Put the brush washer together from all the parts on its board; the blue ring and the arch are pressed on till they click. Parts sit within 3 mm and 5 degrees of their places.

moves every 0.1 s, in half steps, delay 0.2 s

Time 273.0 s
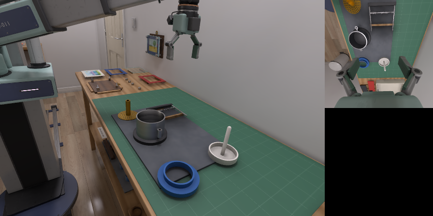C526 R519527398500600500585500553096e495477398

hold
B495500500
B482500500
B465501500
B452501500
B449500500
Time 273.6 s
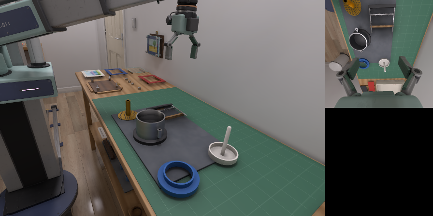C526 R517527401500600500585500553096e494477400

B455500500
B469501500
B487501500
hold
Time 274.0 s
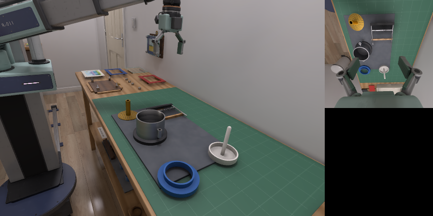C526 R507527418500600500585500553096e484477417

hold
hold
hold
hold
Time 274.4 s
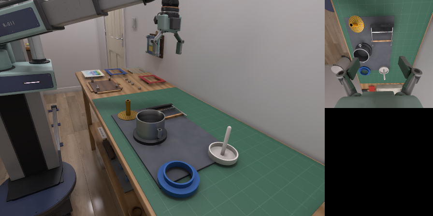C526 R506527419500600500585500553096e482477420

R508508487500490500500
R518514473500480500500
R530524455500468500500
R537528448500460500500
R539532444500456500500
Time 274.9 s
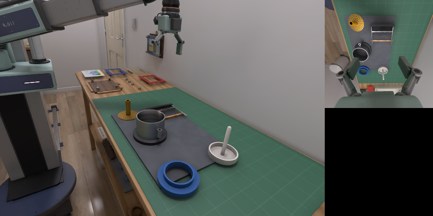C526 R507528417500600500582500557096e483478418

R540532442500454500500
R540532442500454500500
R540532440500454500500
R540534440500456500500
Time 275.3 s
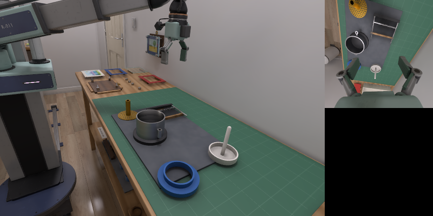C526 R514533408500600500566500575096e490482410

R540532442500456500500
R540530442500456498500
R540532442500454498500
R540532442498454498500
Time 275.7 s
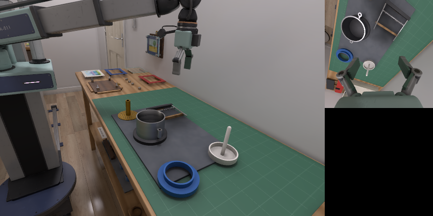C526 R520538399500600500546500589096e497487401

R540532442498456500500
R540532442498456500500
R538532440500456500500
R538532440500454500500
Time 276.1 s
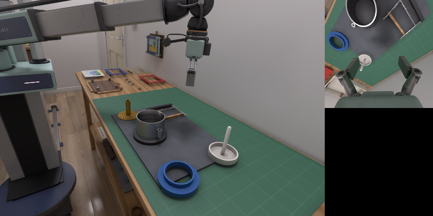C526 R528544388500600500517500599096e503491392

R538530442500454500500
R540532442500456500500
R540532442500456500500
R540532442500456500500
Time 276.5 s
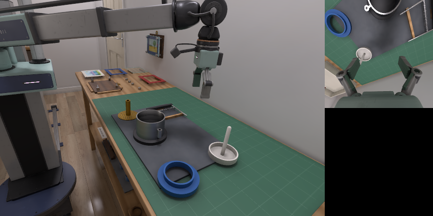C526 R534550377500600500489500599096e510496383

R541530444500456500500
R535528449500462498500
R529524460500468498500
R515514476
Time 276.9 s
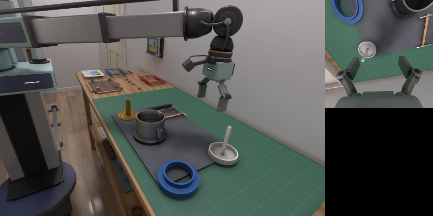C526 R541555367500600500463500593096e518501373

R507506489500490500500
hold
hold
hold
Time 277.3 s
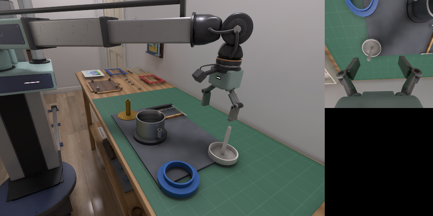C526 R545559362500600500450500587096e521504368

R519508491
R540518482498502500500
R555532476
R556540478
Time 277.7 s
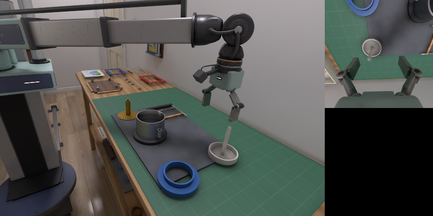C526 R546559361500600500450500587096e522504368

R536548485
R519554491
R504552497
R500542500
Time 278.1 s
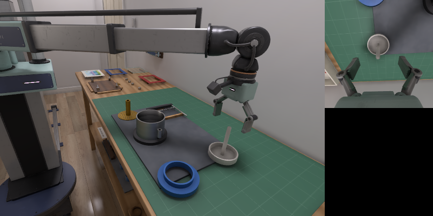C526 R555566357500600500451500587096e531509365

R500526500
R500512500
hold
hold
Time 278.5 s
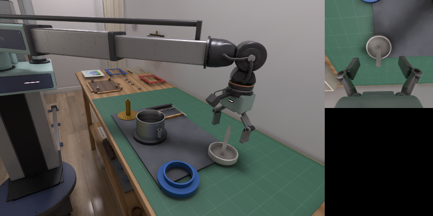C526 R555573357500600500451500587096e531517365

R500500500500500500460
R500500500500500500460
R500500500500500500460
R500500500500500500460
R500500500500500500460
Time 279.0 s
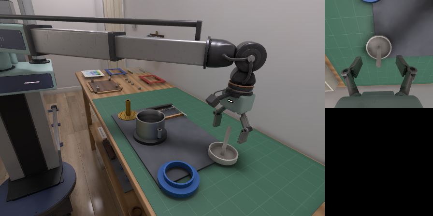C526 R555573357500600500451500587075e531517364

R500500500500500500460
R500500500500500500465
hold
hold
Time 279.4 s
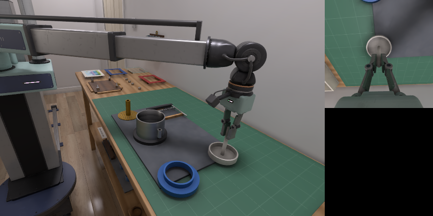C526 R555573357500600500451500587011e531517364

hold
R496484503
R487454506
R464428515
R433416525
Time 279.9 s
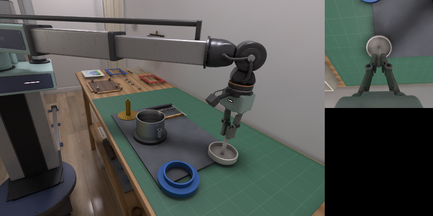C526 R555572357500600500451500587011e531517365

R408418537
R395420541
R391424543
R389426544
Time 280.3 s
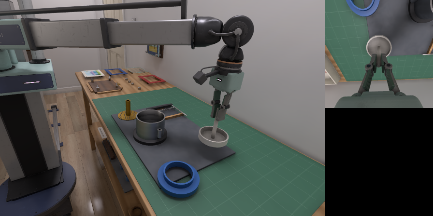C526 R543558362500600499451501587011e522505368

R389432544
R385442544
R381458547
R376478550
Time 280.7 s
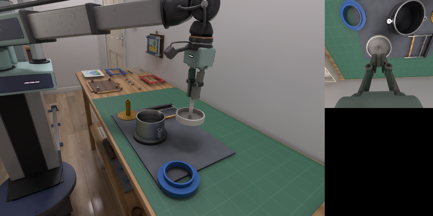C526 R524546370500600499451501587011e502494376

R372492552
R370500552
R381506547
R400510538
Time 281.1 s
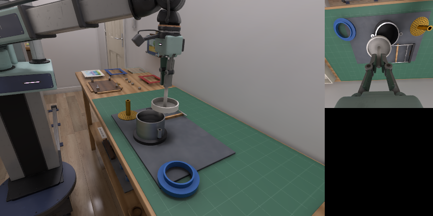C526 R502541379500600499451501587011e481489384

R431512526
R463508513
R489504506
hold
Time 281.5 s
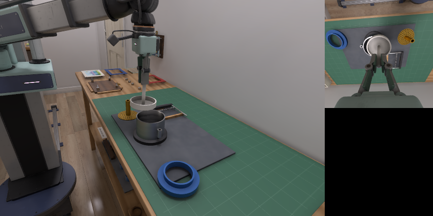C526 R486543385500600499451501587011e463491391

hold
R500500500
hold
hold
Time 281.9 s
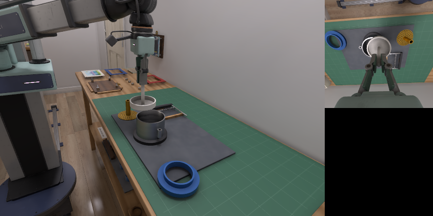C526 R486543385500600500451500587011e462491391

hold
R517510490
R534520481500500502500
R545530476
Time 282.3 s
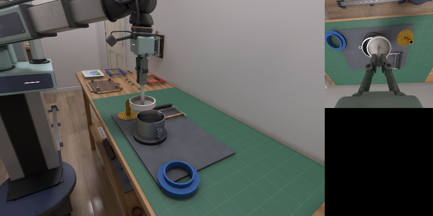C526 R485544385500600500451500587011e462492391

R541532478498500502500
R526522484
hold
hold
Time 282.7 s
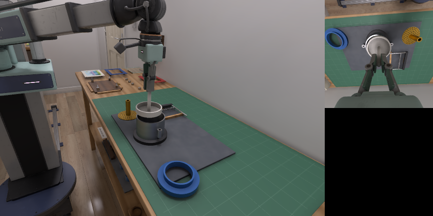C526 R492548382499600499451500587011e468495388

R500500500
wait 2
R500504500
R500510500502500500500
R500516500
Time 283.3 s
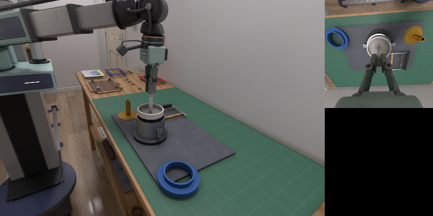C526 R493549381499600499451500587011e470496388

R500522500
R500532500
R500544502
R500556500
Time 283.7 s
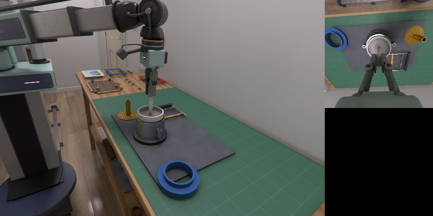C526 R493552381499600500451500587011e470498387

R500562500
R500558500
R500550500
R500538500
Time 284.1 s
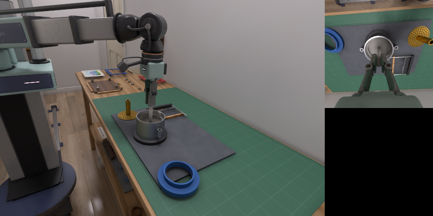C526 R493562381499600500451500587011e470506387

R500526500
R500514500
hold
hold
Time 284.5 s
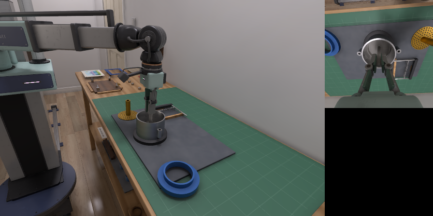C526 R493568381499600500451500587011e470512387

R500502500500500500539
hold
hold
hold
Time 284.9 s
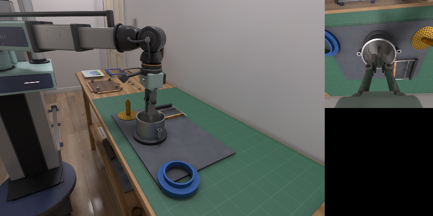C526 R493568381499600500451500587011e470513388

hold
hold
R500484500
R500458500
R492440513
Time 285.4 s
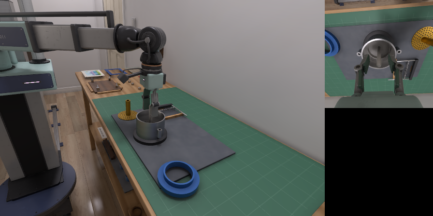C526 R493569381499600500451500587050e470513388

R473440538
R452462565
R437488585
R430514594
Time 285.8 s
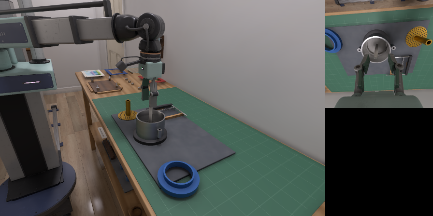C526 R491559385499600500451500587050e468506389

R431534596
R431546596
R433552596
R437548587502500498500
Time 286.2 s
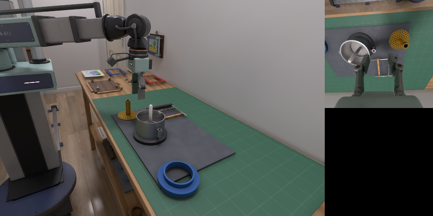C526 R479562401499600499451500587050e457506403

R446540574
R461528552
hold
hold
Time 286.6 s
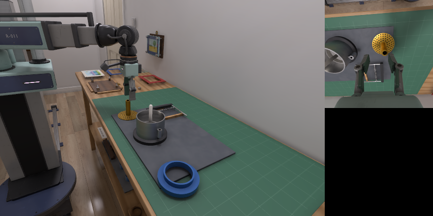C526 R469570415500600500451501587050e445514416

hold
hold
hold
R500520502
R498542502500498500500
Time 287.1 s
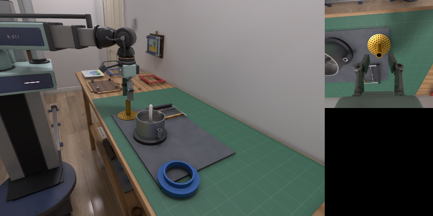C526 R467571418500600500451500587050e442515419

R498554502
R498548500
R500530500
hold
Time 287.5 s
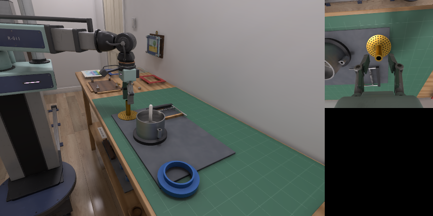C526 R467576418500600500450500587050e442520419

hold
hold
R500500500500500500460
R500500500500500500460
R500500500500500500460
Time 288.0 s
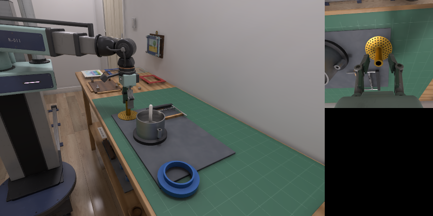C526 R467580418500600500450500586050e442523419

R500500500500500500461
hold
hold
R500496500
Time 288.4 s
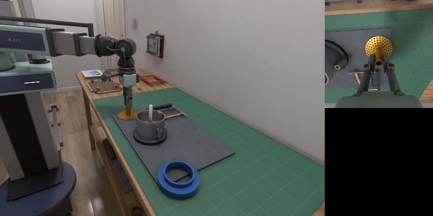C526 R467580418500600500450500586019e442523419

R500474500
R502444498
R507414491
R515398480
R533400459
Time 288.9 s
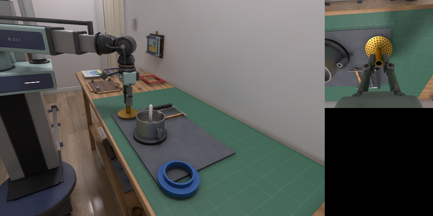C526 R467576418500600500450500586019e442520419

R546410439
R556422426500500502500
R561428419
R563434417
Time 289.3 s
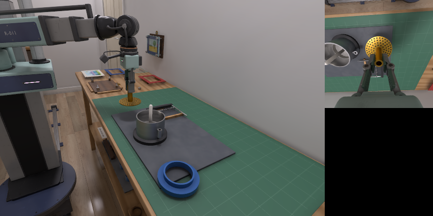C526 R472560412500600500450500586019e447506414

R565442414
R568460410
R570480409
R560504421
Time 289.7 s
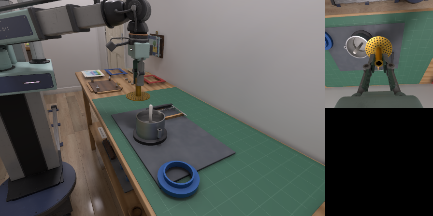C526 R482548398499600500450499586019e458495402

R546516439
R526516466
hold
hold
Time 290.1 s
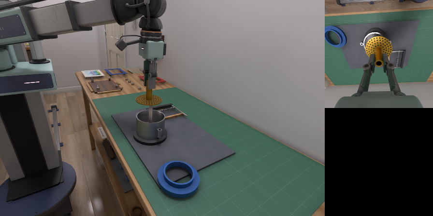C526 R493546383499600501450499586019e469494389

hold
R498502500500500498500
R498504500
R498512500502500498500
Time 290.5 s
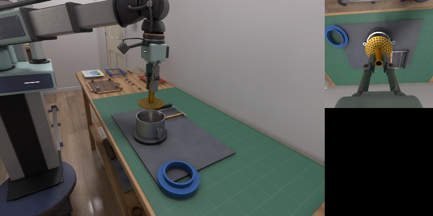C526 R494547382500600500450500586019e471495388

R498520500
R500532500
R500540500
R500544500
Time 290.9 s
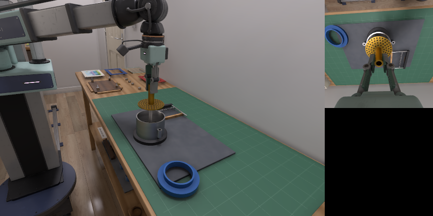C526 R494549382501600500450500586019e470496387

R500542500
R500538500
R500534500
R500536500
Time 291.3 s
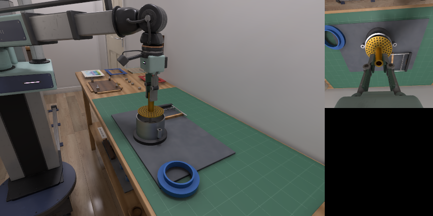C526 R494555382501600501450500586019e470502387

R500542500
R500550500
R500550500
R500542500
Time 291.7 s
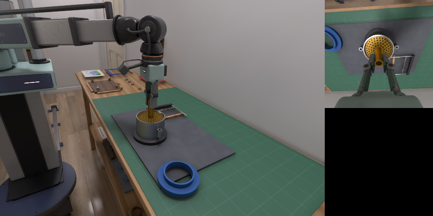C526 R494563382501600501450500586019e469508387

R500532500
R500518500
hold
hold
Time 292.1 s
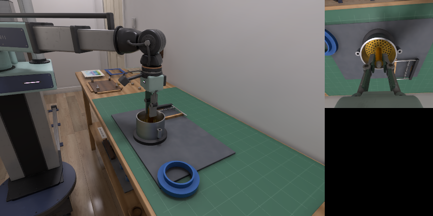C526 R494571382501600501450500586019e469515387

hold
R500500500500500500540
R500500500500500500540
R500500500500500500540
R500500500500500500540
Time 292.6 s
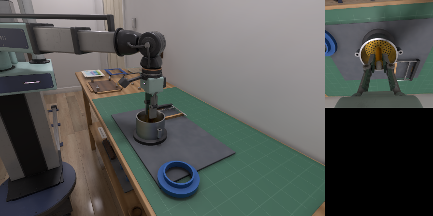C526 R494572382501600501450500586019e469516387

R500500500500500500540
R500500500500500500540
R500500500500500500526
hold
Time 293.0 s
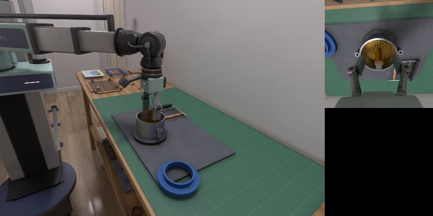C526 R494572382501600501450500586073e469516388

hold
hold
R500484500
R500454500
R506430485
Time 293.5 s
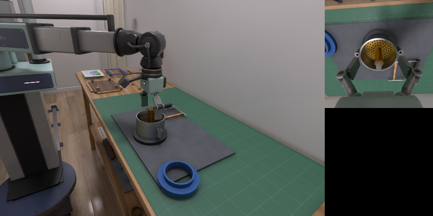C526 R494572382501600501450500586096e469516388

R519422459
R533446429
R545478403
R551516390
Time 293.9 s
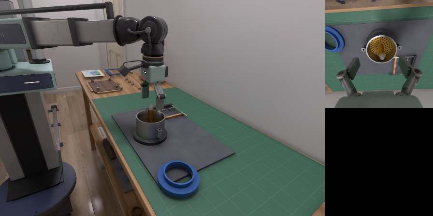C526 R495562379501600501450500586096e470507385

R553546388
R551564390
R548570392498500500500
R548572392
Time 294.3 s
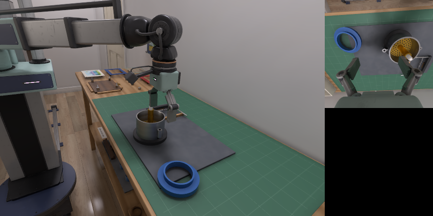C526 R504564359500600501450499586096e479507369

R548572392498502500500
R545568403
R539560418
R527544444
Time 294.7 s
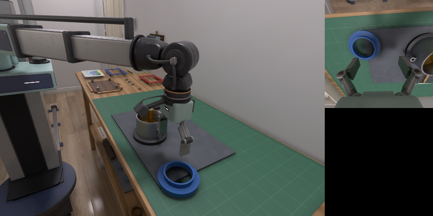C526 R511574343500600501450500587096e488518353

R514524470
R505508489
hold
hold
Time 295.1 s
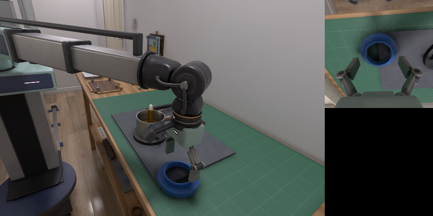C526 R517583331500600500451500587096e494525342

R500518502
R498536502
R498546502
R500542500
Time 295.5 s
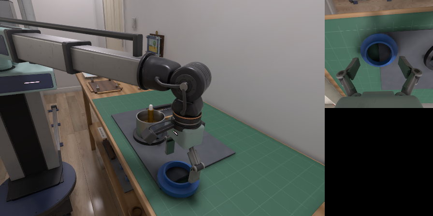C526 R517584331500600500450500587096e494526342

R500524500498498500500
hold
hold
hold
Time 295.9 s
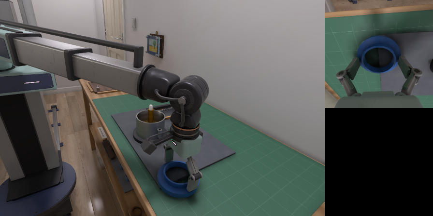C526 R517591331500600500450500587096e494532342

R500502500
hold
hold
hold
hold
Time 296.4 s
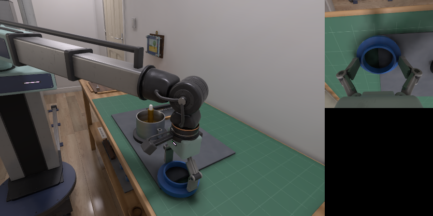C526 R517591331500600499450501586096e494533343

hold
R500500500500500500460
R500500500500500500460
R500500500500500500460
R500500500500500500460
R500504500502500500490
R502502500500500500490
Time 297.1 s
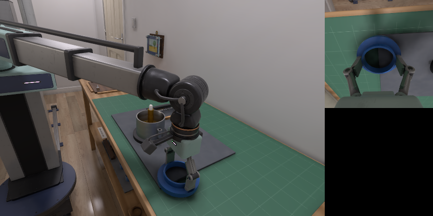C526 R517591331500600499450501586081e494532342

R500488502500500500490
R497462508
R487434526
R477418550
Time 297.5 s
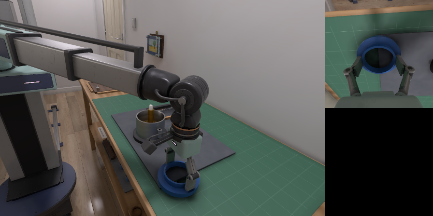C526 R517590331500600500450500586081e494532342

R468414573
R461418584
R458418589
R458422591
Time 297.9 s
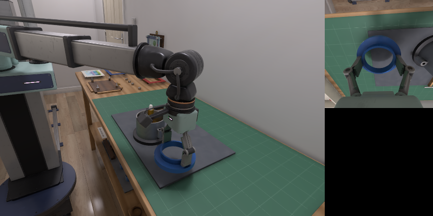C526 R513577340500600499450501586081e491522349

R458422591
R458424593
R457438597
R454460605
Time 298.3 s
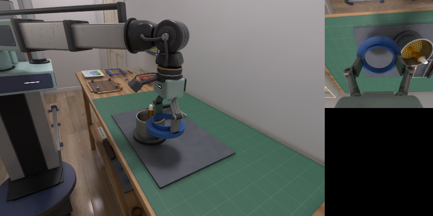C526 R506563356500600499450501586081e483509363

R454498603
R460536590
R469562567
R480572543
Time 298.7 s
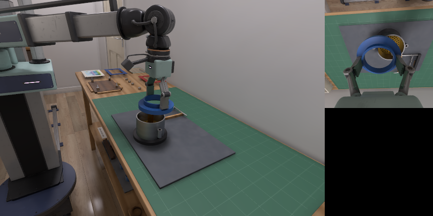C526 R498557374500600499450501586081e475502379

R489558524
R495534511
hold
hold
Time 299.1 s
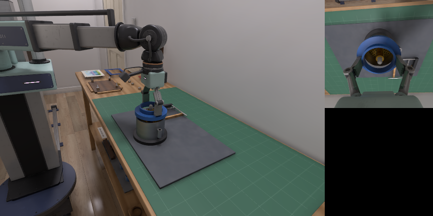C526 R494568381500600499450500586081e470512388

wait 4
R500498500
hold
hold
hold
R500502500
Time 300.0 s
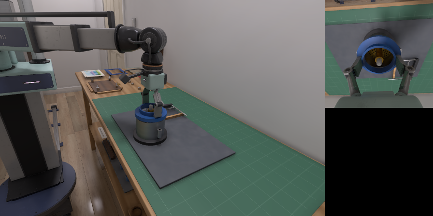C526 R494569382500600500450500586081e470513388

R500506500
R500512500
R500516500
R500520500
R500524500
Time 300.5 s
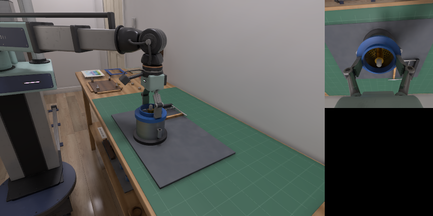C526 R494570382500600500450500586081e470514388

R500528500
R500528500
R500528500
R500526500
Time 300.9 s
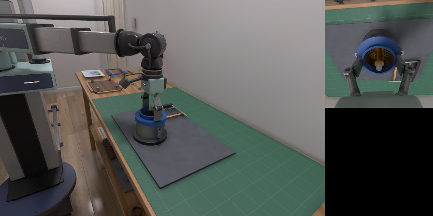C526 R494573382500600500450500586081e470516388

R500512500
R500502500
R500498500
hold
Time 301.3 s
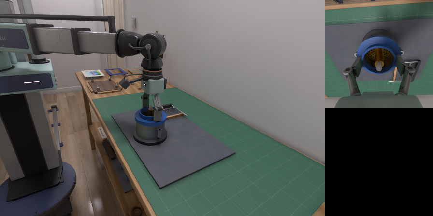C526 R494573382500600500450500586081e470517388

hold
R500498500500500500515
hold
hold
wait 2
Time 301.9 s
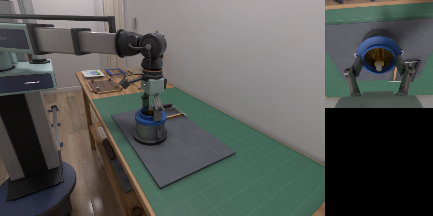C526 R494573382500600500450500586081e470517388

hold
R500496500
R500470500
R501440504
R499420524
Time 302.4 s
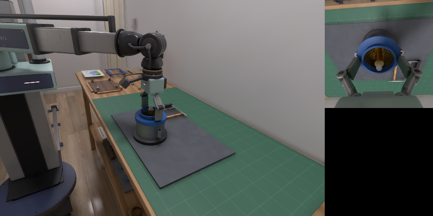C526 R494573382500600500450500586096e470516388

R499424553
R498454587
R498488613
R497522626
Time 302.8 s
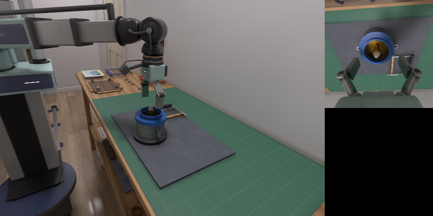C526 R494561385500600500450500586096e470506391

R498544630
R497554628
R497558626
R499556623
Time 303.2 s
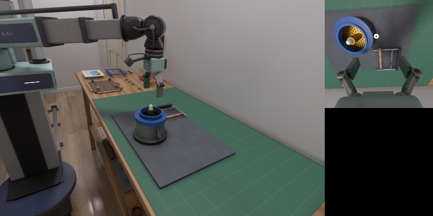C526 R494562405500600500450500586096e469507409

R499556621
R499550607
R498542587
R497526553
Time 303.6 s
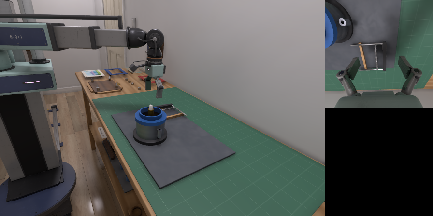C526 R494572427500600499450500586096e469516427

hold
hold
R500500500
hold
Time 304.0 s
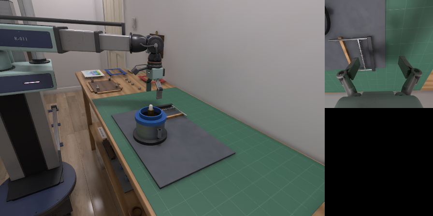C526 R494577439500600500450500586096e469520437

R504502499500502500460
R525504492500500500460
R548508485500498500460
R554516484500496500460
R541524488500498500460
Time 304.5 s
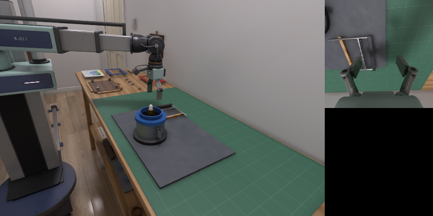C526 R496578438500600500450500587077e470521437

R521530493
R508532497
R502534498
R500534500
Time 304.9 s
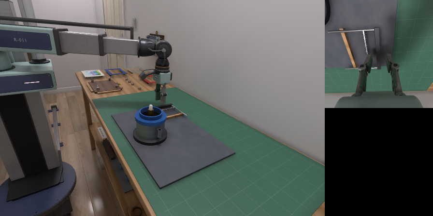C526 R502582436500600500449500586026e477524435

R500534500
R500530500
R500520500
R500510500
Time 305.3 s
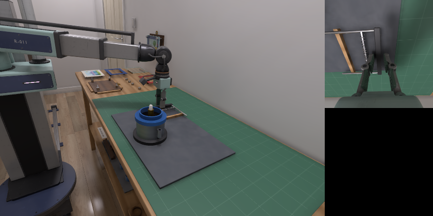C526 R503588436500600500449500586025e478529435

hold
hold
R500500500500500500475
hold
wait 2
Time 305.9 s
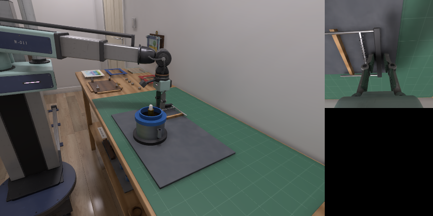C526 R503590436500600500449500586026e478531435

hold
hold
R500496500
R500468500
R500434500502500500500
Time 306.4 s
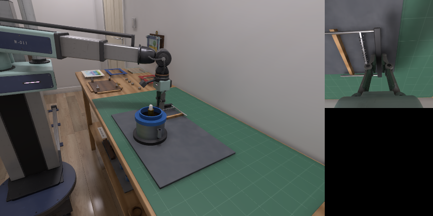C526 R503590436500600500449500586013e478531435

R499398496506504499500
R497376492514510496500
R496364488522516495500
R496362484527520494500
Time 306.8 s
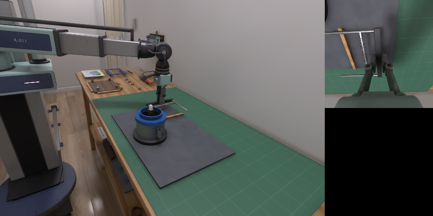C526 R503581436500600501449499586013e477523434

R495364477531522494500
R495370466535524491500
R491388453537526491500
R488412445539528491500
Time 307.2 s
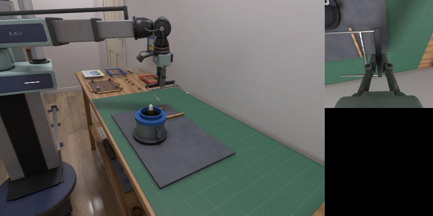C526 R502557433505599515459488590013e474504425

R489442449539528491500
R492464459539528491500
R495478466537528491500
R495484466537528491500
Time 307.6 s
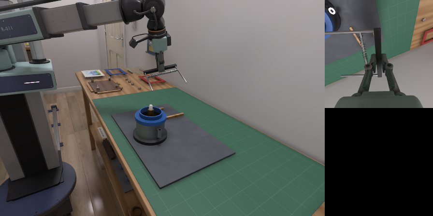C526 R500540425514592535472469591013e468492408

R493486465537528491500
R493488463539526491500
R495490460539526491500
R494490458539528491500
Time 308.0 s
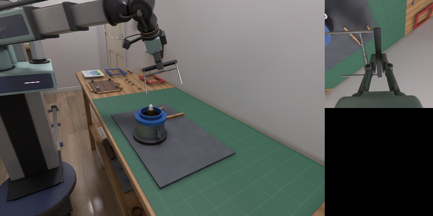C526 R499537419527581552485450586013e460495395

R492492457537528491500
R492492455537528491500
R491494451537528491500
R491496449539528491500
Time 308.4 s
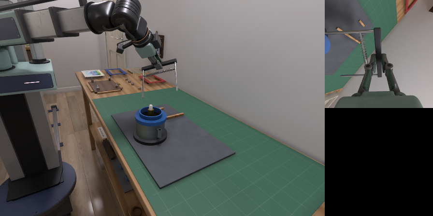C526 R498535412541566564495432573013e451501384

R491498449539528491500
R491496449539528491500
R491496449537528491500
R491496449537528491500
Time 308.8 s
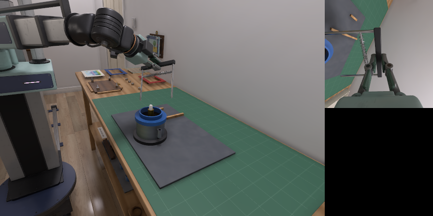C526 R497534404553550568501419559013e442509374

R491498447537528491500
R491498449539528491500
R491498449539528491500
R491500451537528491500
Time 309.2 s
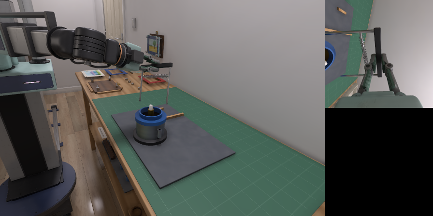C526 R495533394569528567504407535013e433518368

R494502454537528491500
R495510460535526491500
R495528466527520492500
R494552471516512496500
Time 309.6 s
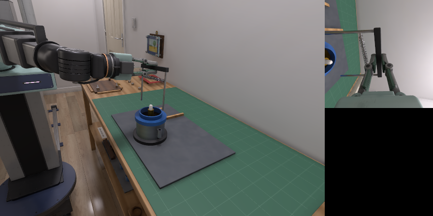C526 R493534386580510559503401513013e426527365

R495566480
R499566490
R500546498
R500524502
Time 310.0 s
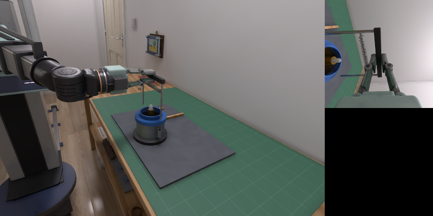C526 R492541380586499552500400500013e422537364

hold
hold
R500500500
hold
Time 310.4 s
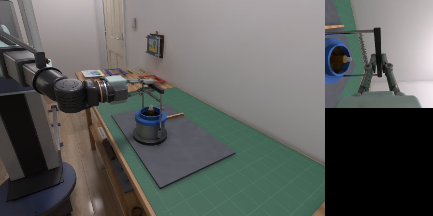C526 R492547380586500552500400500013e423542364

R500502498
R500504498502498500500
R502510498
R502516498
R500522498
R500524500
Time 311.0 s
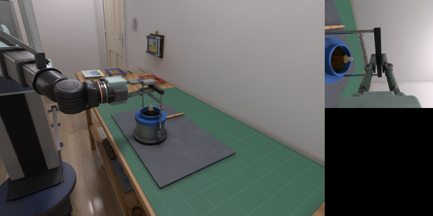C526 R492547380585500552500400499013e423543363

R500526500
R500528500
R500530500
R500530500
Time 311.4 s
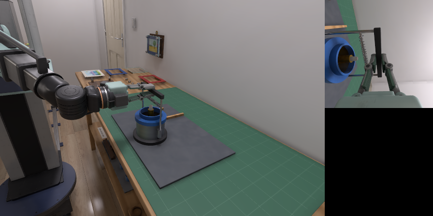C526 R492551380585499552499400499013e423546363

hold
hold
R502508502
R502500502
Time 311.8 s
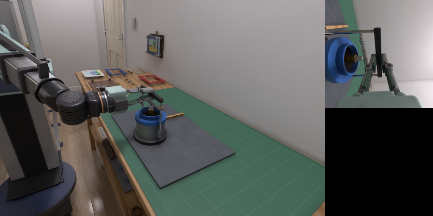C526 R492554380585497552498400498013e423550363

R502498502
hold
hold
hold
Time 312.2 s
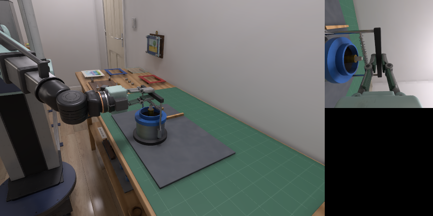C526 R492554380585498552499400499013e423549363

R500500500500500502512
hold
hold
hold
hold
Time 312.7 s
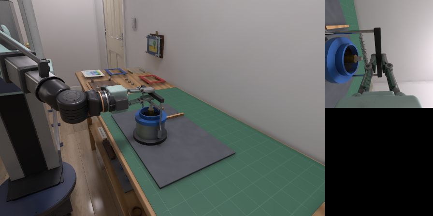C526 R492554380585499552499400499014e423548363

hold
R491500493
R473500483
R458494474
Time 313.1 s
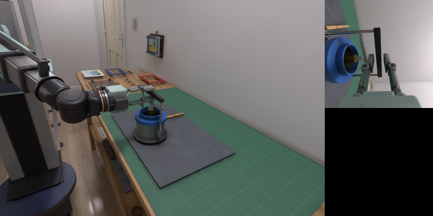C526 R492554380585500552500400499025e423548363

R449486469
R445466467
R440440464
R440428464
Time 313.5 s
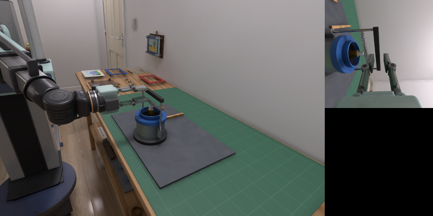C526 R485552375585500552500400499025e418547360

R449430469
R465452479
R482474488
hold
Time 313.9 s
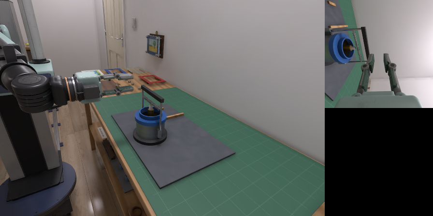C526 R476542370585500552500400499025e409538356

hold
hold
hold
hold
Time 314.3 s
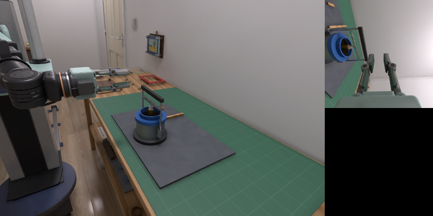C526 R474539369585500552500400499025e407535355

hold
hold
hold
hold
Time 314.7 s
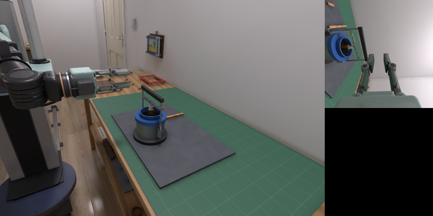C526 R474539369585500552500400499025e407536355

hold
hold
hold
hold
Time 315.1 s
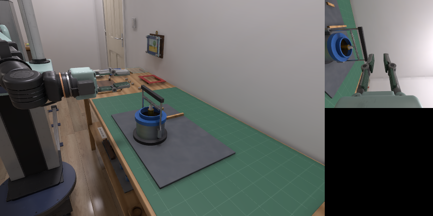C526 R474539369585500552500400499025e407536355

done
